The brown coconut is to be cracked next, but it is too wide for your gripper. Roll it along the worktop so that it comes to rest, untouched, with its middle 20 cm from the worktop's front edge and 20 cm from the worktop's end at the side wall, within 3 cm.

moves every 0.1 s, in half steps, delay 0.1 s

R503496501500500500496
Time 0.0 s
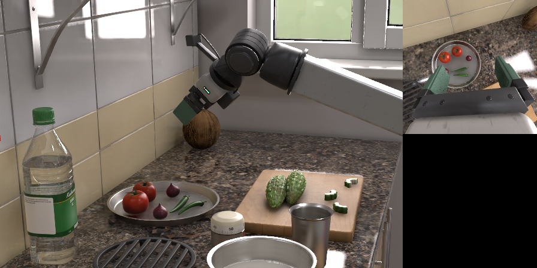C515 R493574584446566552554479582094e543550553

R503492501488510509500
R503488501470526523492
R503484503457538532500
R502484506454544536496
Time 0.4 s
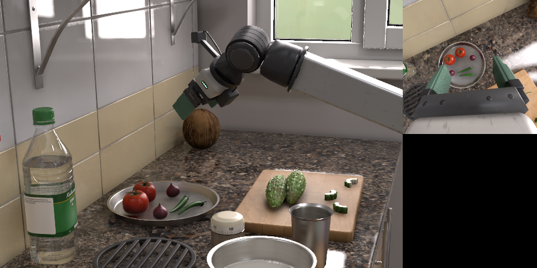C515 R493572584445567550565497576086e543549554

R503484507452546536500
R502486510449546535496
R503486514448548536500
R504486516445550535497
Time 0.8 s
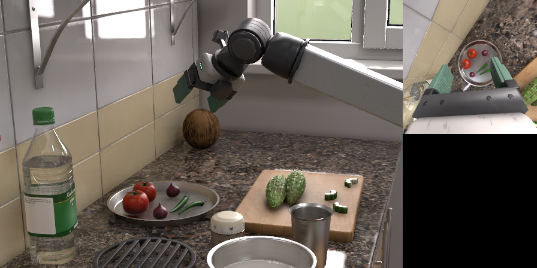C515 R493570586443569544581540543078e544546558

R504488520444552533500
R503490525444554533496
R505490528442556534500
R507492529440556533496
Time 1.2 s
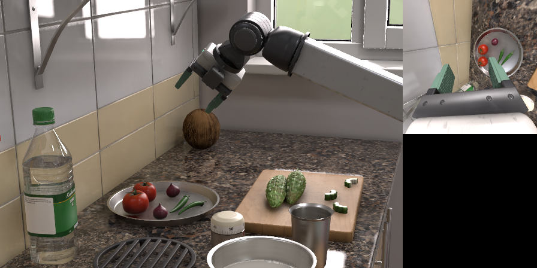C515 R494568590441571538573567488071e545544564

R507494534437558531500
R507496538436560530496
R506496543436562530500
R506498547434564528496
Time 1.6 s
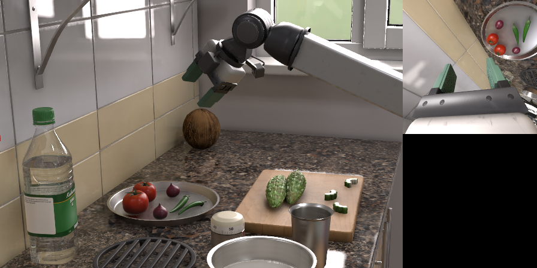C515 R495568598439573531538562432063e547542573

R507500549433564527500
R508502553432564525496
R510504556432564523500
R510506563432566523496
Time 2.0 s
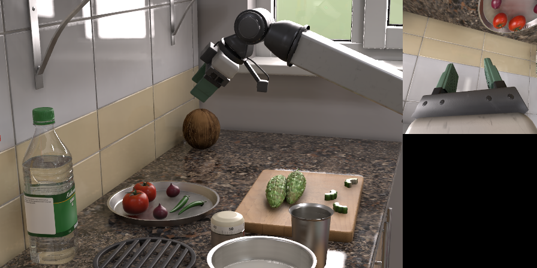C515 R496569609437574524488522403055e548542586

R509508565431566521500
R508510570430566519496
R508512574431566517500
R510512580431566515496
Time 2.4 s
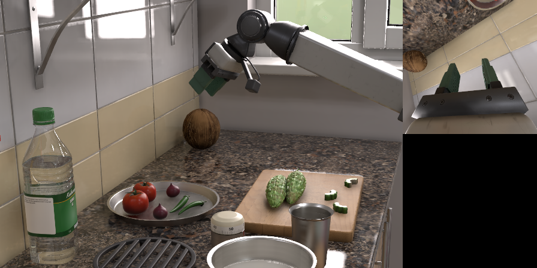C515 R498572623435574517444469423047e550544602

R511514582430566513500
R511516586431566510497
R513518592433566510500
R512520594432564508496
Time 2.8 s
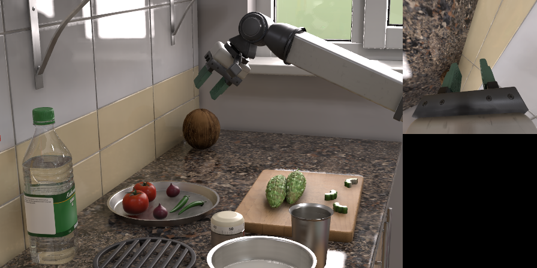C515 R500576644435575509424435492040e552548626

R511520599432564508500
R512522605433562505496
R515522608434560503500
R515524613436560502496
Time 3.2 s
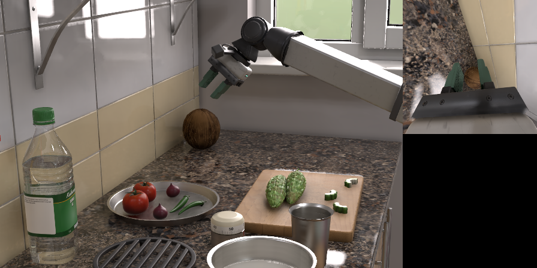C515 R502582666434575502439445556032e554553651

R514526617437560499500
R514528621439558498496
R514528628441554498500
R515528630442552495500
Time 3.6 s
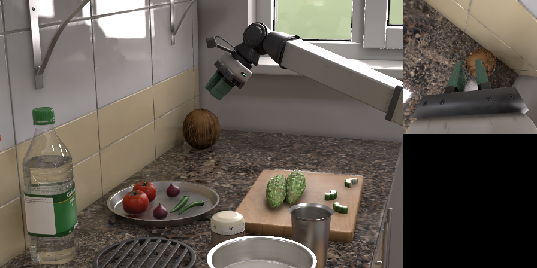C515 R505588689433575496468476591024e555557671

R513520598457540495500
R507508545480518499500
hold
hold
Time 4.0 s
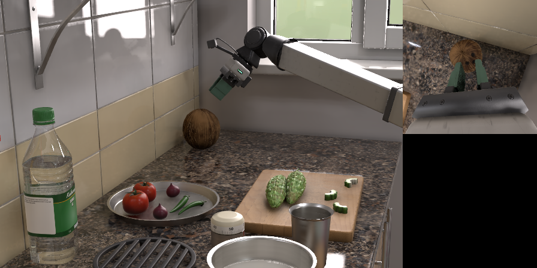C515 R507592706433574492489501599024e557561692

R502496499502500499500
hold
R488496496500496504500
R464498491499488509500
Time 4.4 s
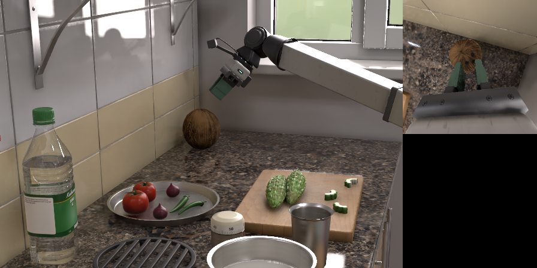C515 R507592706433574492489500599024e557561692

R445500487499484513500
R438502486498480516500
R450510488497484514500
R468524491499492509500
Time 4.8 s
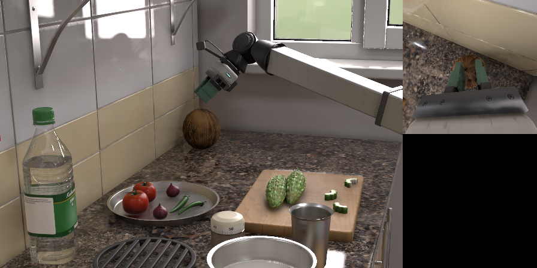C515 R495593703428567483477500597024e549565693

R487526494
R497516499
R503510501
R503508501
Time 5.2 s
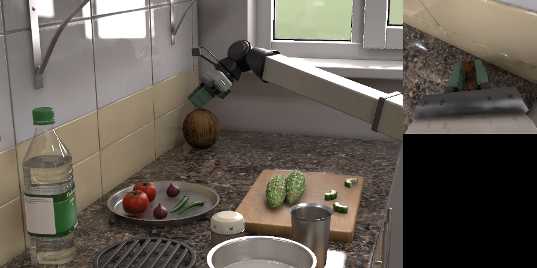C515 R492597702426565481475499597024e545570694

R510508494
R523506478
R536506466
R541504458
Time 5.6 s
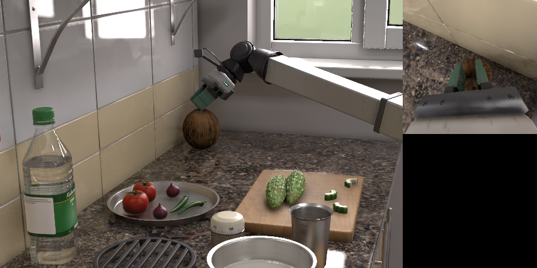C515 R495597698426565481475499597024e549571689

R547508451
R548512447
R546514447
R542514449
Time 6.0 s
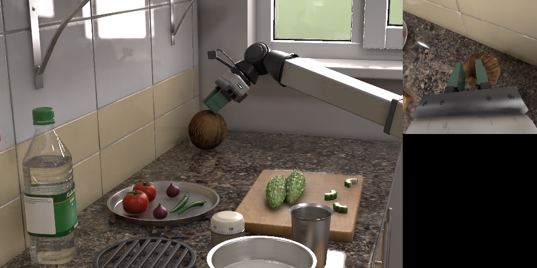C515 R504597688426565482475498597024e556571681

R543512451
R545512450497500499536
R542494470497494499500
R538470504500484500500
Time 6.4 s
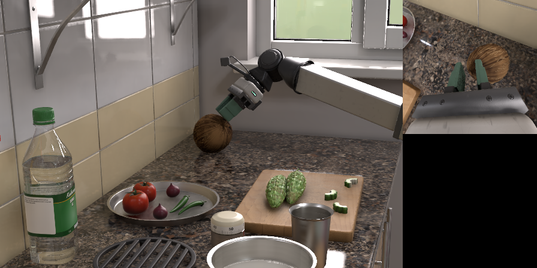C515 R513600678427565480474500596032e567573670

R535458529500478500500
R533456539498476501500
R524458540499478503500
R521460541499480503500
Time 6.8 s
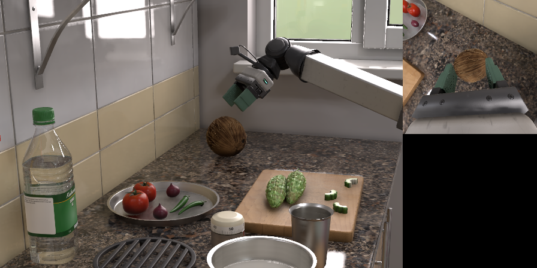C515 R519593684430565469460500592060e570568679

R514472531500486500500
R508486514
R503494501500498500500
hold
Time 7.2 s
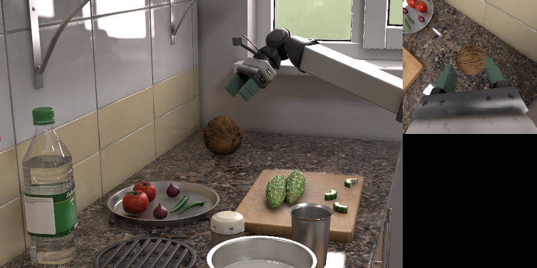C515 R521588689433565464452499588060e571563688

hold
R500498500
R486508493501506497500
R472518483502512495500
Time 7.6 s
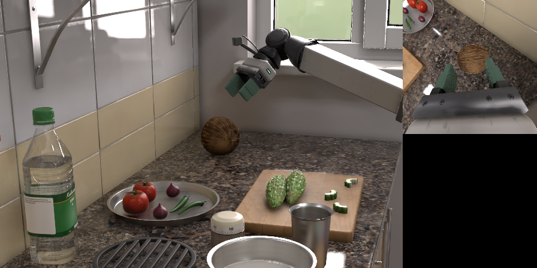C515 R521588689433565464452500588060e570563688

R458526476503516492500
R450530472503518490500
R453532474503518492500
R461530477503516492500
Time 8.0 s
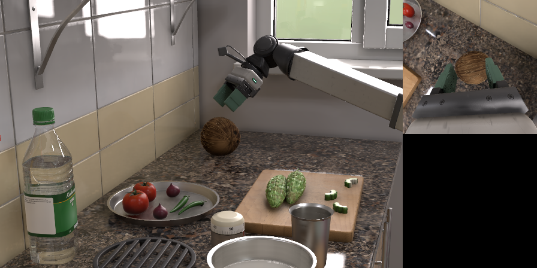C515 R509596683433570475465500594060e560568678

R475530486502510495500
R484532493501504497500
R493526499504506488500
R498516501507512475500
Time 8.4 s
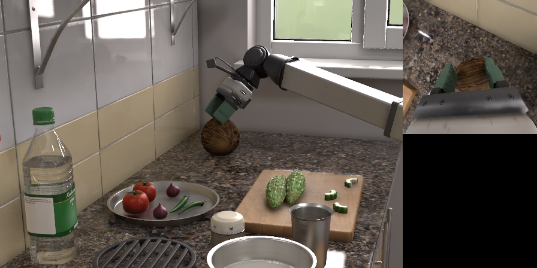C515 R505602681435573479470500595061e556572675

R500512504506522476500
R503510507503532486500
R518508508501538491500
R535506507501538491500
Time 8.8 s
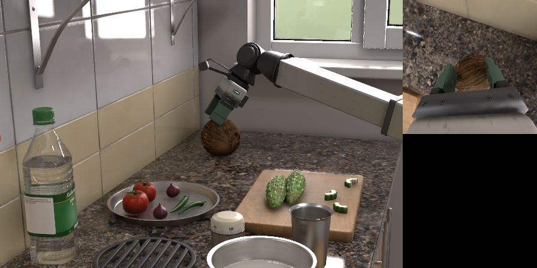C515 R505603682442581493488500599061e551569670

R552510505500534485500
R562514499498530479500
R564518494496520469500
R562516493495508465500
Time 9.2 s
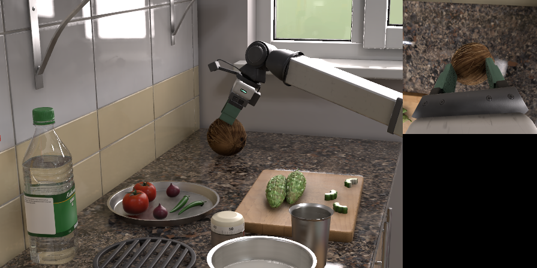C515 R518604682456590506513500599060e558567663

R560512493495502472500
R564510492498500484500
R566512493497500493500
R565512491
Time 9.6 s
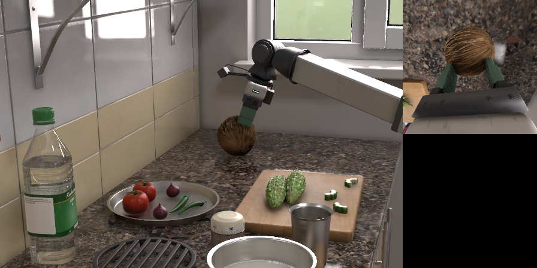C515 R528605680468595505514499599060e561565662

R563512490
R563510490
R549504493
R533500496500500500500
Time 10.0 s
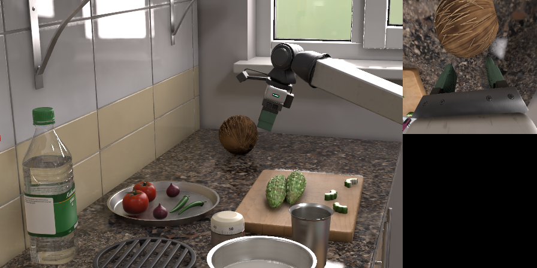C515 R542608678469595504514500599060e575568659

R521484498502500510500
R516466498502500521500
R513456499502500527500
R511454500503500529500
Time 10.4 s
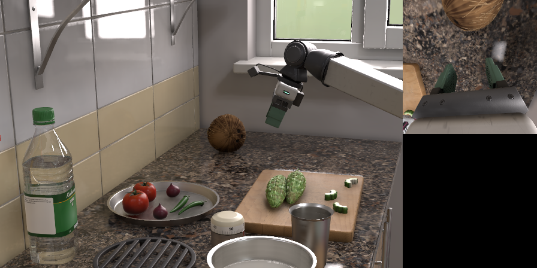C515 R545603678457590506514501599060e584566658

R509456501505500528500
R504458500505500528500
R500460500503500529500
R500462500504500526500
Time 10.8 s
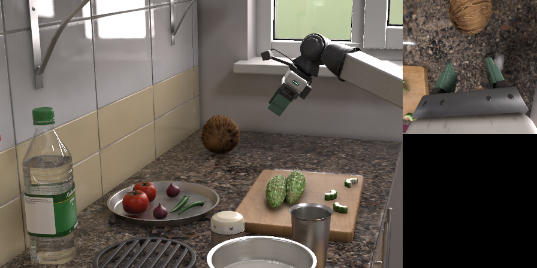C515 R546595678439579508514500599060e592563656

R500474500502500516500
R503488501
hold
hold
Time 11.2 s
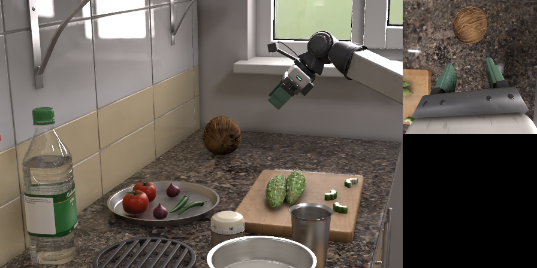C515 R546592678434574509514500599060e595563656

R502496499
hold
hold
hold
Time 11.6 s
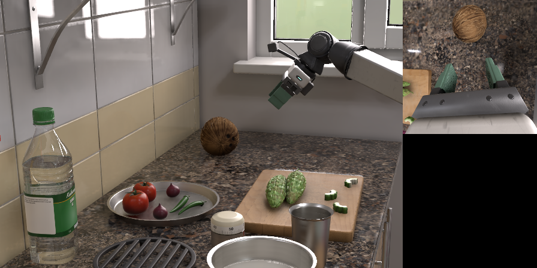C515 R546592678434574509514500599060e595563656

hold
hold
hold
R493498503
R470502506
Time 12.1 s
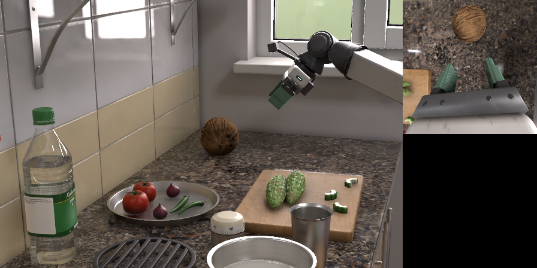C515 R546592678434574509514500599060e595563656

R445506509501500502500
R427508512501502502500
R419510513501502502500
R417510514
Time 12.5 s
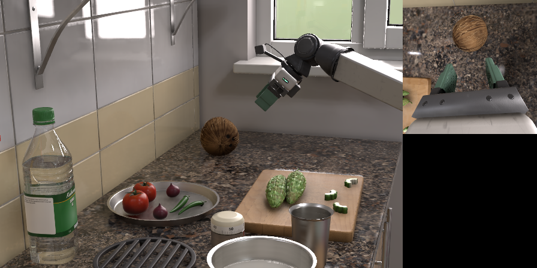C515 R535593680433574510514500599060e585564658

R419510513499500503500
R419510513500502504500
R421510512
R425512513
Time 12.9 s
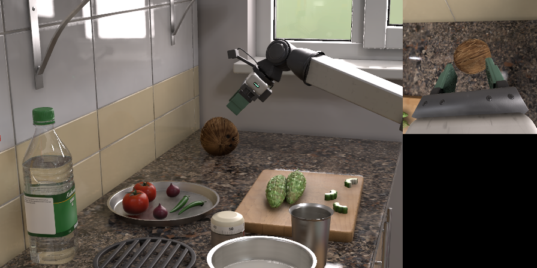C515 R516596683432573510515500599060e568567661

R437518510
R460528507501500502500
R480530504500500496500
R494522500498500479500
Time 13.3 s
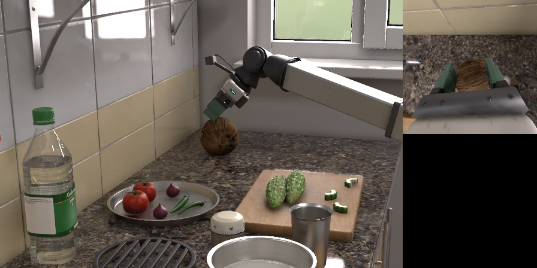C515 R503601685432572511515500599060e555571664

R504516499496500467500
R521514498493500462500
R541512494493500460500
R557514492493500460500
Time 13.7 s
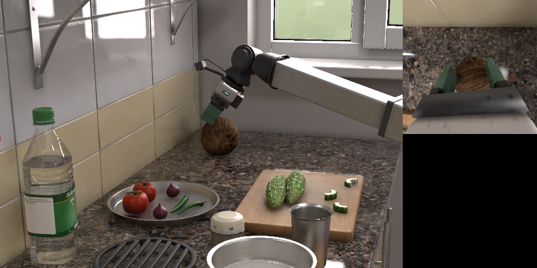C515 R504604685450586508515499599061e547567665

R565516491494500464500
R568518492497500475500
R567518490
R565516491
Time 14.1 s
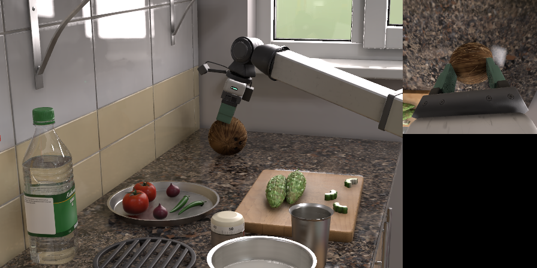C515 R515604683468595505515500599062e549564665

R564512492500500500500
R565512489
R565514491
R565512491
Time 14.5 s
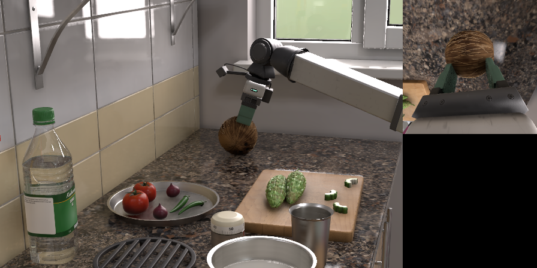C515 R528605681469595505515500599060e561565662

R563508490
R561510491
R549502493499500503500
R531478496501500514500
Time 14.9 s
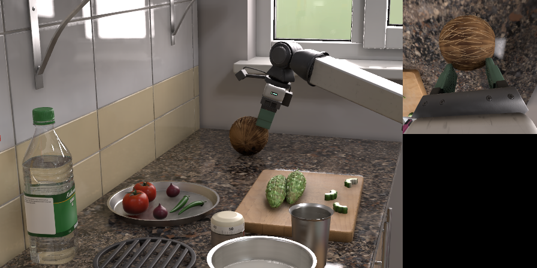C515 R542608679469595505516500599060e576568659

R516462498503500525500
R510456498505500528500
R506456500503500529500
R503456501503500529500
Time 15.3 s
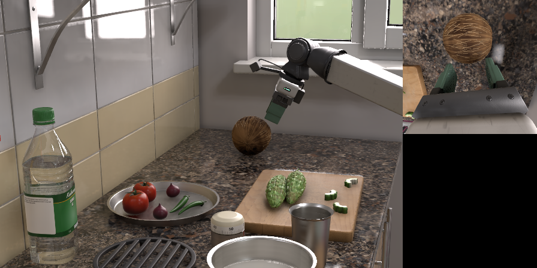C515 R545602678455589507516500599060e584565658

R498458501505500528500
R496460500504500526500
R498466501503500523500
R501480502
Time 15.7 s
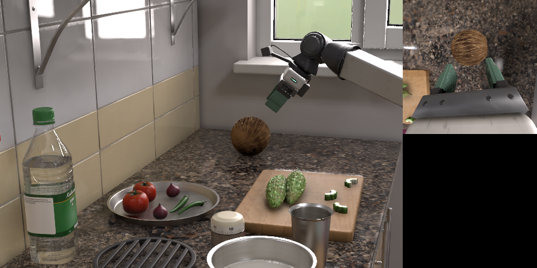C515 R544592678436577510516500599060e592562656

hold
hold
R502496499
hold
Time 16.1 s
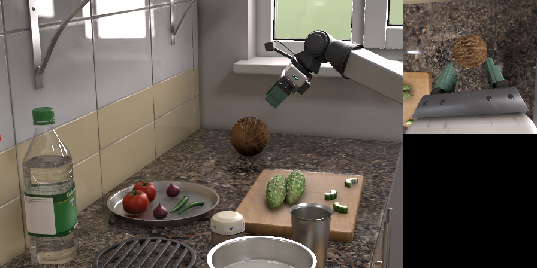C515 R544591679434575510516500599060e593562656

hold
hold
hold
hold
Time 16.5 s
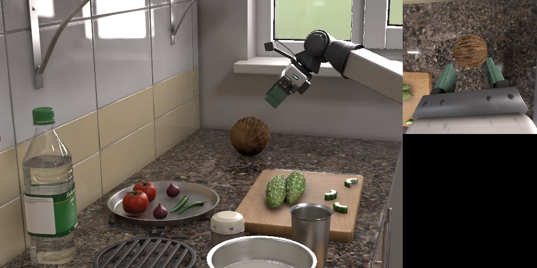C515 R544591678434575510516500599060e593562656

hold
R490502502501500502500
R469508504
R450516505501498504500
R438520507500498504500
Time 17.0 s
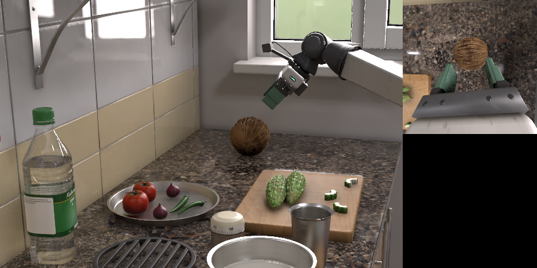C515 R539593679434574511515500599060e587564657

R438524507500498504500
R445526507
R461526505501500502500
R477530503
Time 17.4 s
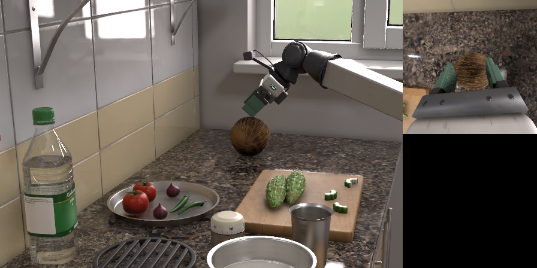C515 R527598681432572510514500599060e579569659

R489528500499500492500
R496518500497500475500
R510518498494500464500
R526514496493500460500
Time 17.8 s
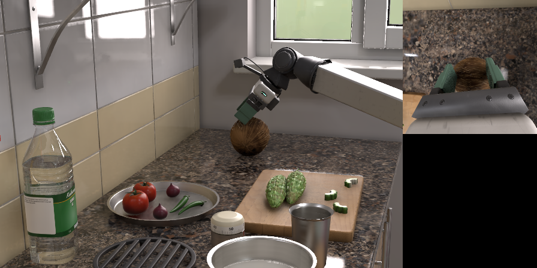C515 R524602681437577510514499599061e572571660

R547514494494500459500
R559516492494500459500
R564518492494500468500
R562516493496500484500
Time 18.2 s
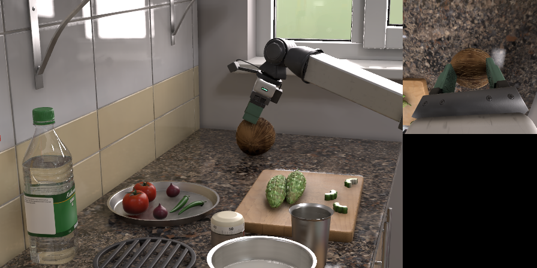C515 R532603680462592506514499599061e568565660

R564510492498500494500
R566510489
R565508489
R565508491
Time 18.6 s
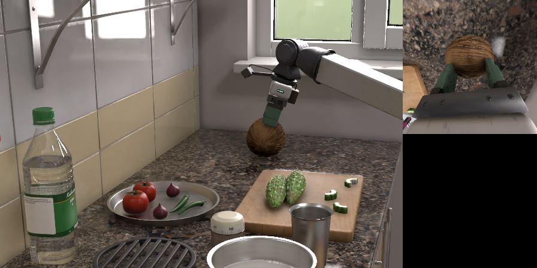C515 R544605678469595505514499599060e577566659

R567510495
R567512495
R553510494
R536506494
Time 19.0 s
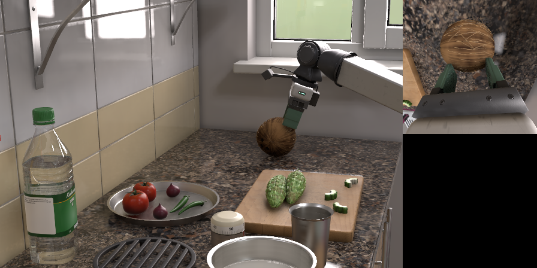C515 R558607676468595505514500599060e590567657

R525490497500500506500
R520472501503500518500
R517460500503500525500
R512458497502500527500
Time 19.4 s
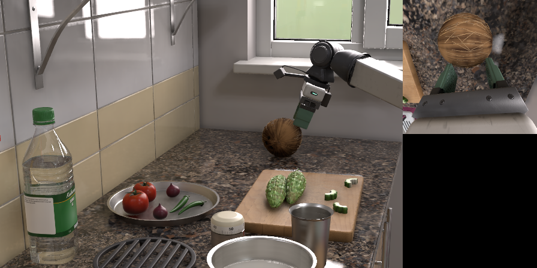C515 R564604675461592506514500599060e601566654

R508456499503500529500
R506456500506500530500
R503458501505500528500
R500460500502500527500
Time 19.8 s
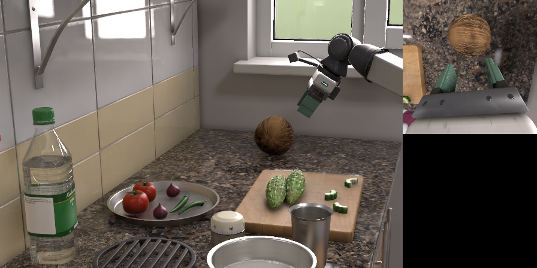C515 R565597675444583508514500599060e608564653

R498470501501500519500
R500486500501500508500
R503494501
hold
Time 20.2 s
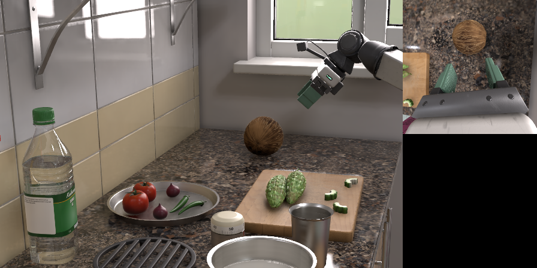C515 R564591675434574510514500599060e612563652

hold
hold
hold
hold
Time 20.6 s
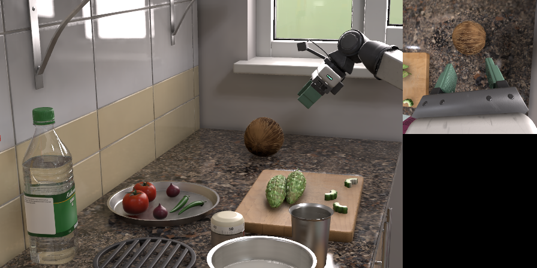C515 R565591675434574510514500599060e613563652

hold
hold
hold
hold
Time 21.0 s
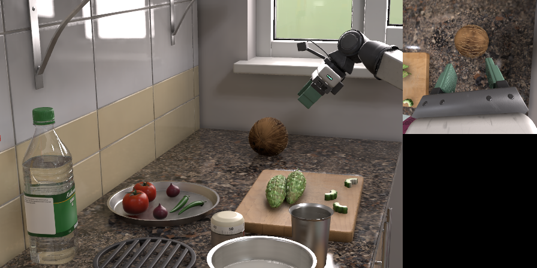C515 R565591675434574510514500599060e613563652

hold
hold
hold
hold
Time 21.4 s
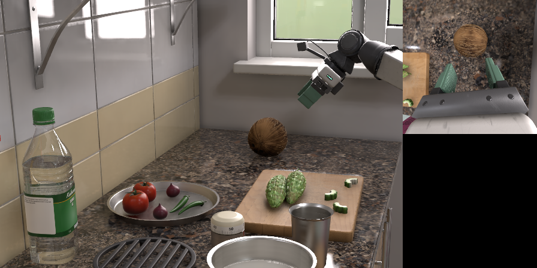C515 R565591675434574510514500599060e613563652

hold
hold
R498498501
R480504504
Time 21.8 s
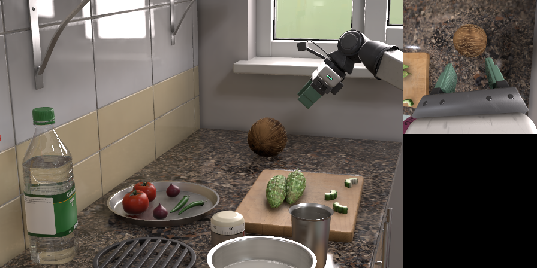C515 R565591675434574510514500599060e613563652

R457508506501500502500
R441512508
R431514510499502503500
R427516512500502504500
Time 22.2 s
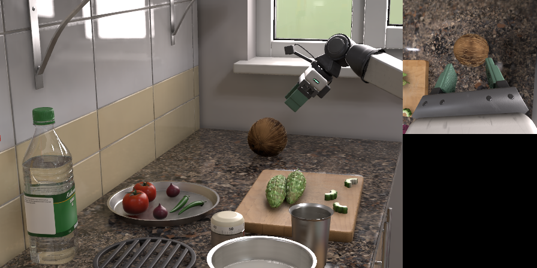C515 R554594677433574510514500599060e605565654

R429516511
R435518511
R445520509501502502500
R464524506
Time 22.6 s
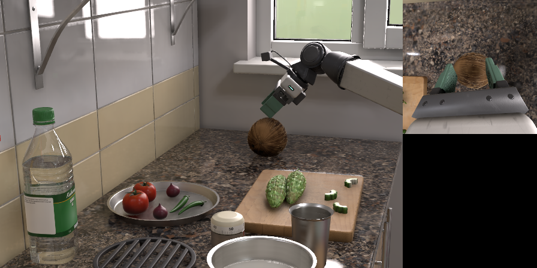C515 R539598680432573510515500599060e591569657

R482528503500500500500
R492524501499500486500
R500516500494500470500
R517512500493500462500
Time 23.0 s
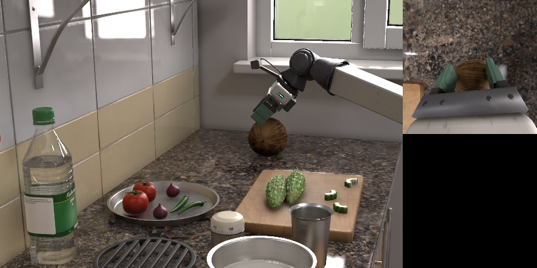C515 R535603680437577510516500599061e584573657

R535510497494500459500
R553512494494500459500
R563512490493500462500
R566514489494500474500
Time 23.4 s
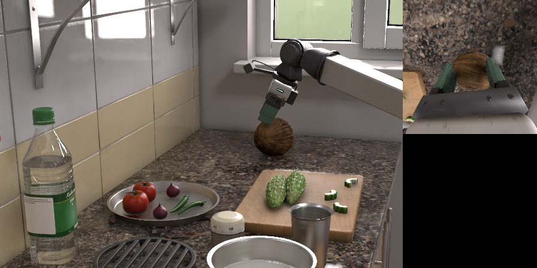C515 R542604679461592507516499599062e578566659

R566516489497500486500
R568518488
R565518489
R563514490
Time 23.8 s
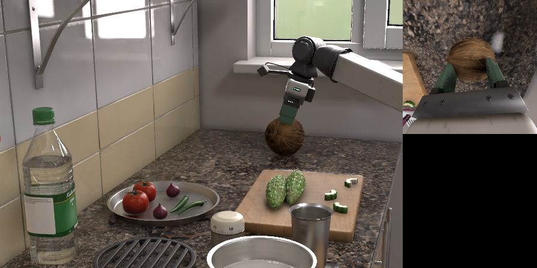C515 R555604677470595505516499599061e586565657

R564512492
R565512496
R565510496
R561512495
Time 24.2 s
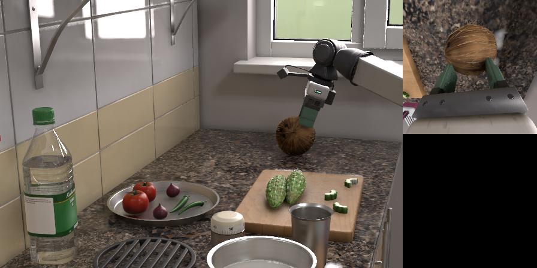C515 R568606674469595504515501599060e598566655

R554506496503500501500
R538486498504500509500
R521466498504500522500
R510458498505500528500
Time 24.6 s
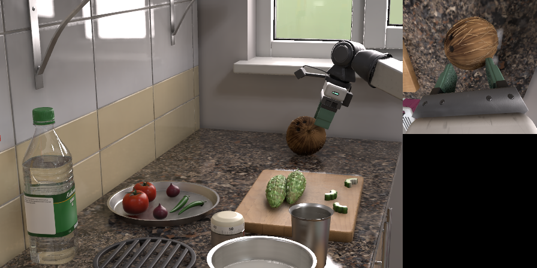C515 R577605673464593505515500599060e609568653

R508458499505502528500
R504458500505502528500
R500456500505500528500
R496458501504498526500
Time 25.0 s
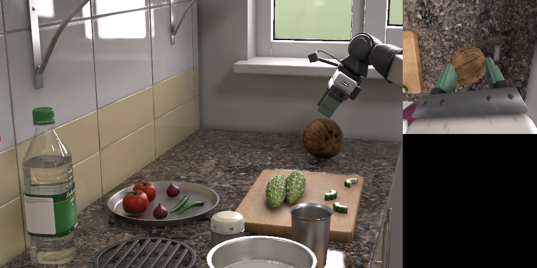C515 R578597673445583509516500599060e619564650

R496462501503500525500
R498476501502500516500
R503490501
R503496501
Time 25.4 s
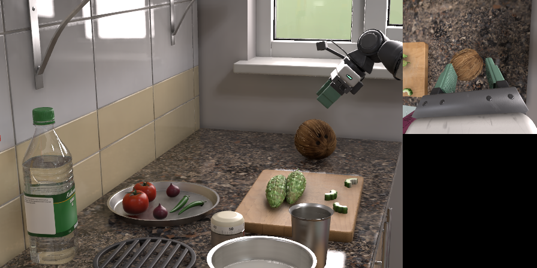C515 R577590673434574511515500599060e624563649

hold
hold
hold
hold
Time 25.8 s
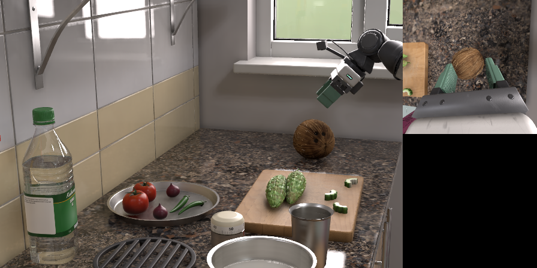C515 R577590673434574511516500599060e624563649

hold
hold
hold
hold
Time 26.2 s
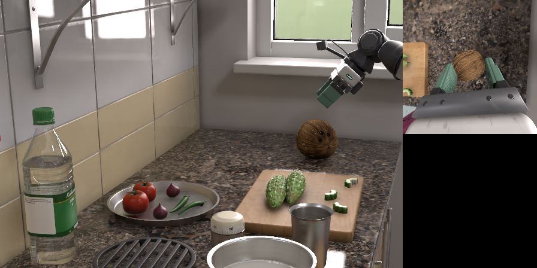C515 R577590673434574511516500599060e624563649

hold
hold
hold
hold
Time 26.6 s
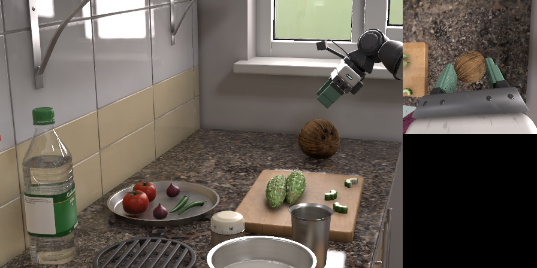C515 R577590673434574511516500599060e624563649

hold
hold
hold
hold
R517490495500500504510
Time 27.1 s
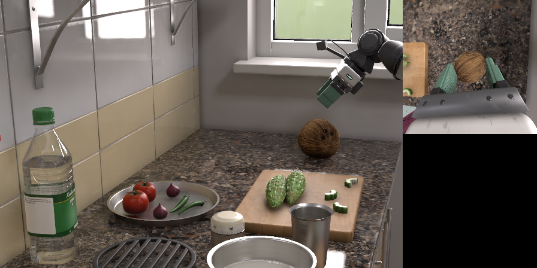C515 R577590673434574511516500599060e624563649

R535484490499500509525
R548480485501500513500
R552478484501502514529
R549478487501502514500
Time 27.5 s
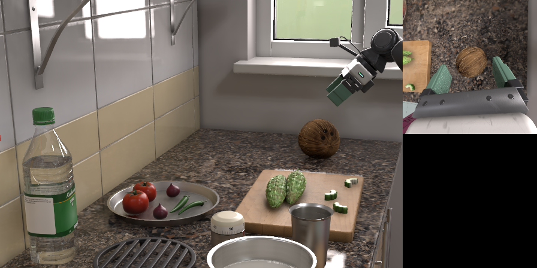C515 R584588671429569511516500599094e631562647

R537482490502500510500
R521490494502500506500
hold
hold
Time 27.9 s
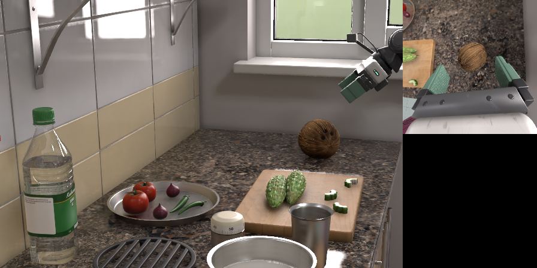C515 R590585669425564513516500599094e641563643

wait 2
R503496501
R504494500
R504494500
hold
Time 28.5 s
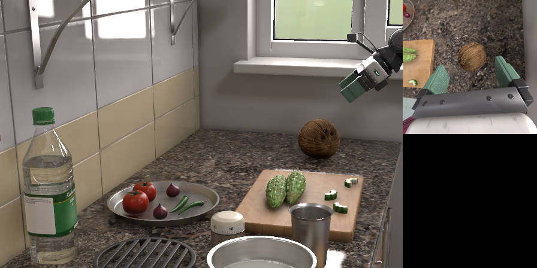C515 R591585669425565513516500599094e641562644

hold
hold
hold
hold
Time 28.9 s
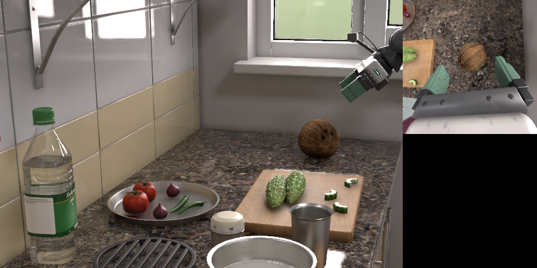C515 R591585669425565513516500599094e641562644

hold
hold
hold
hold
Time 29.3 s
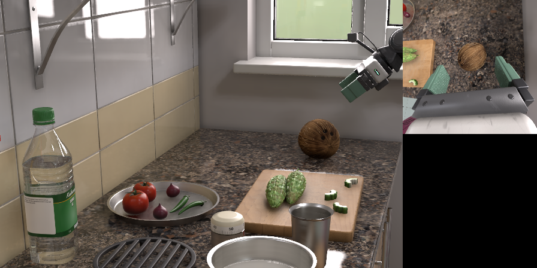C515 R591585669425565513516500599094e641562644

done
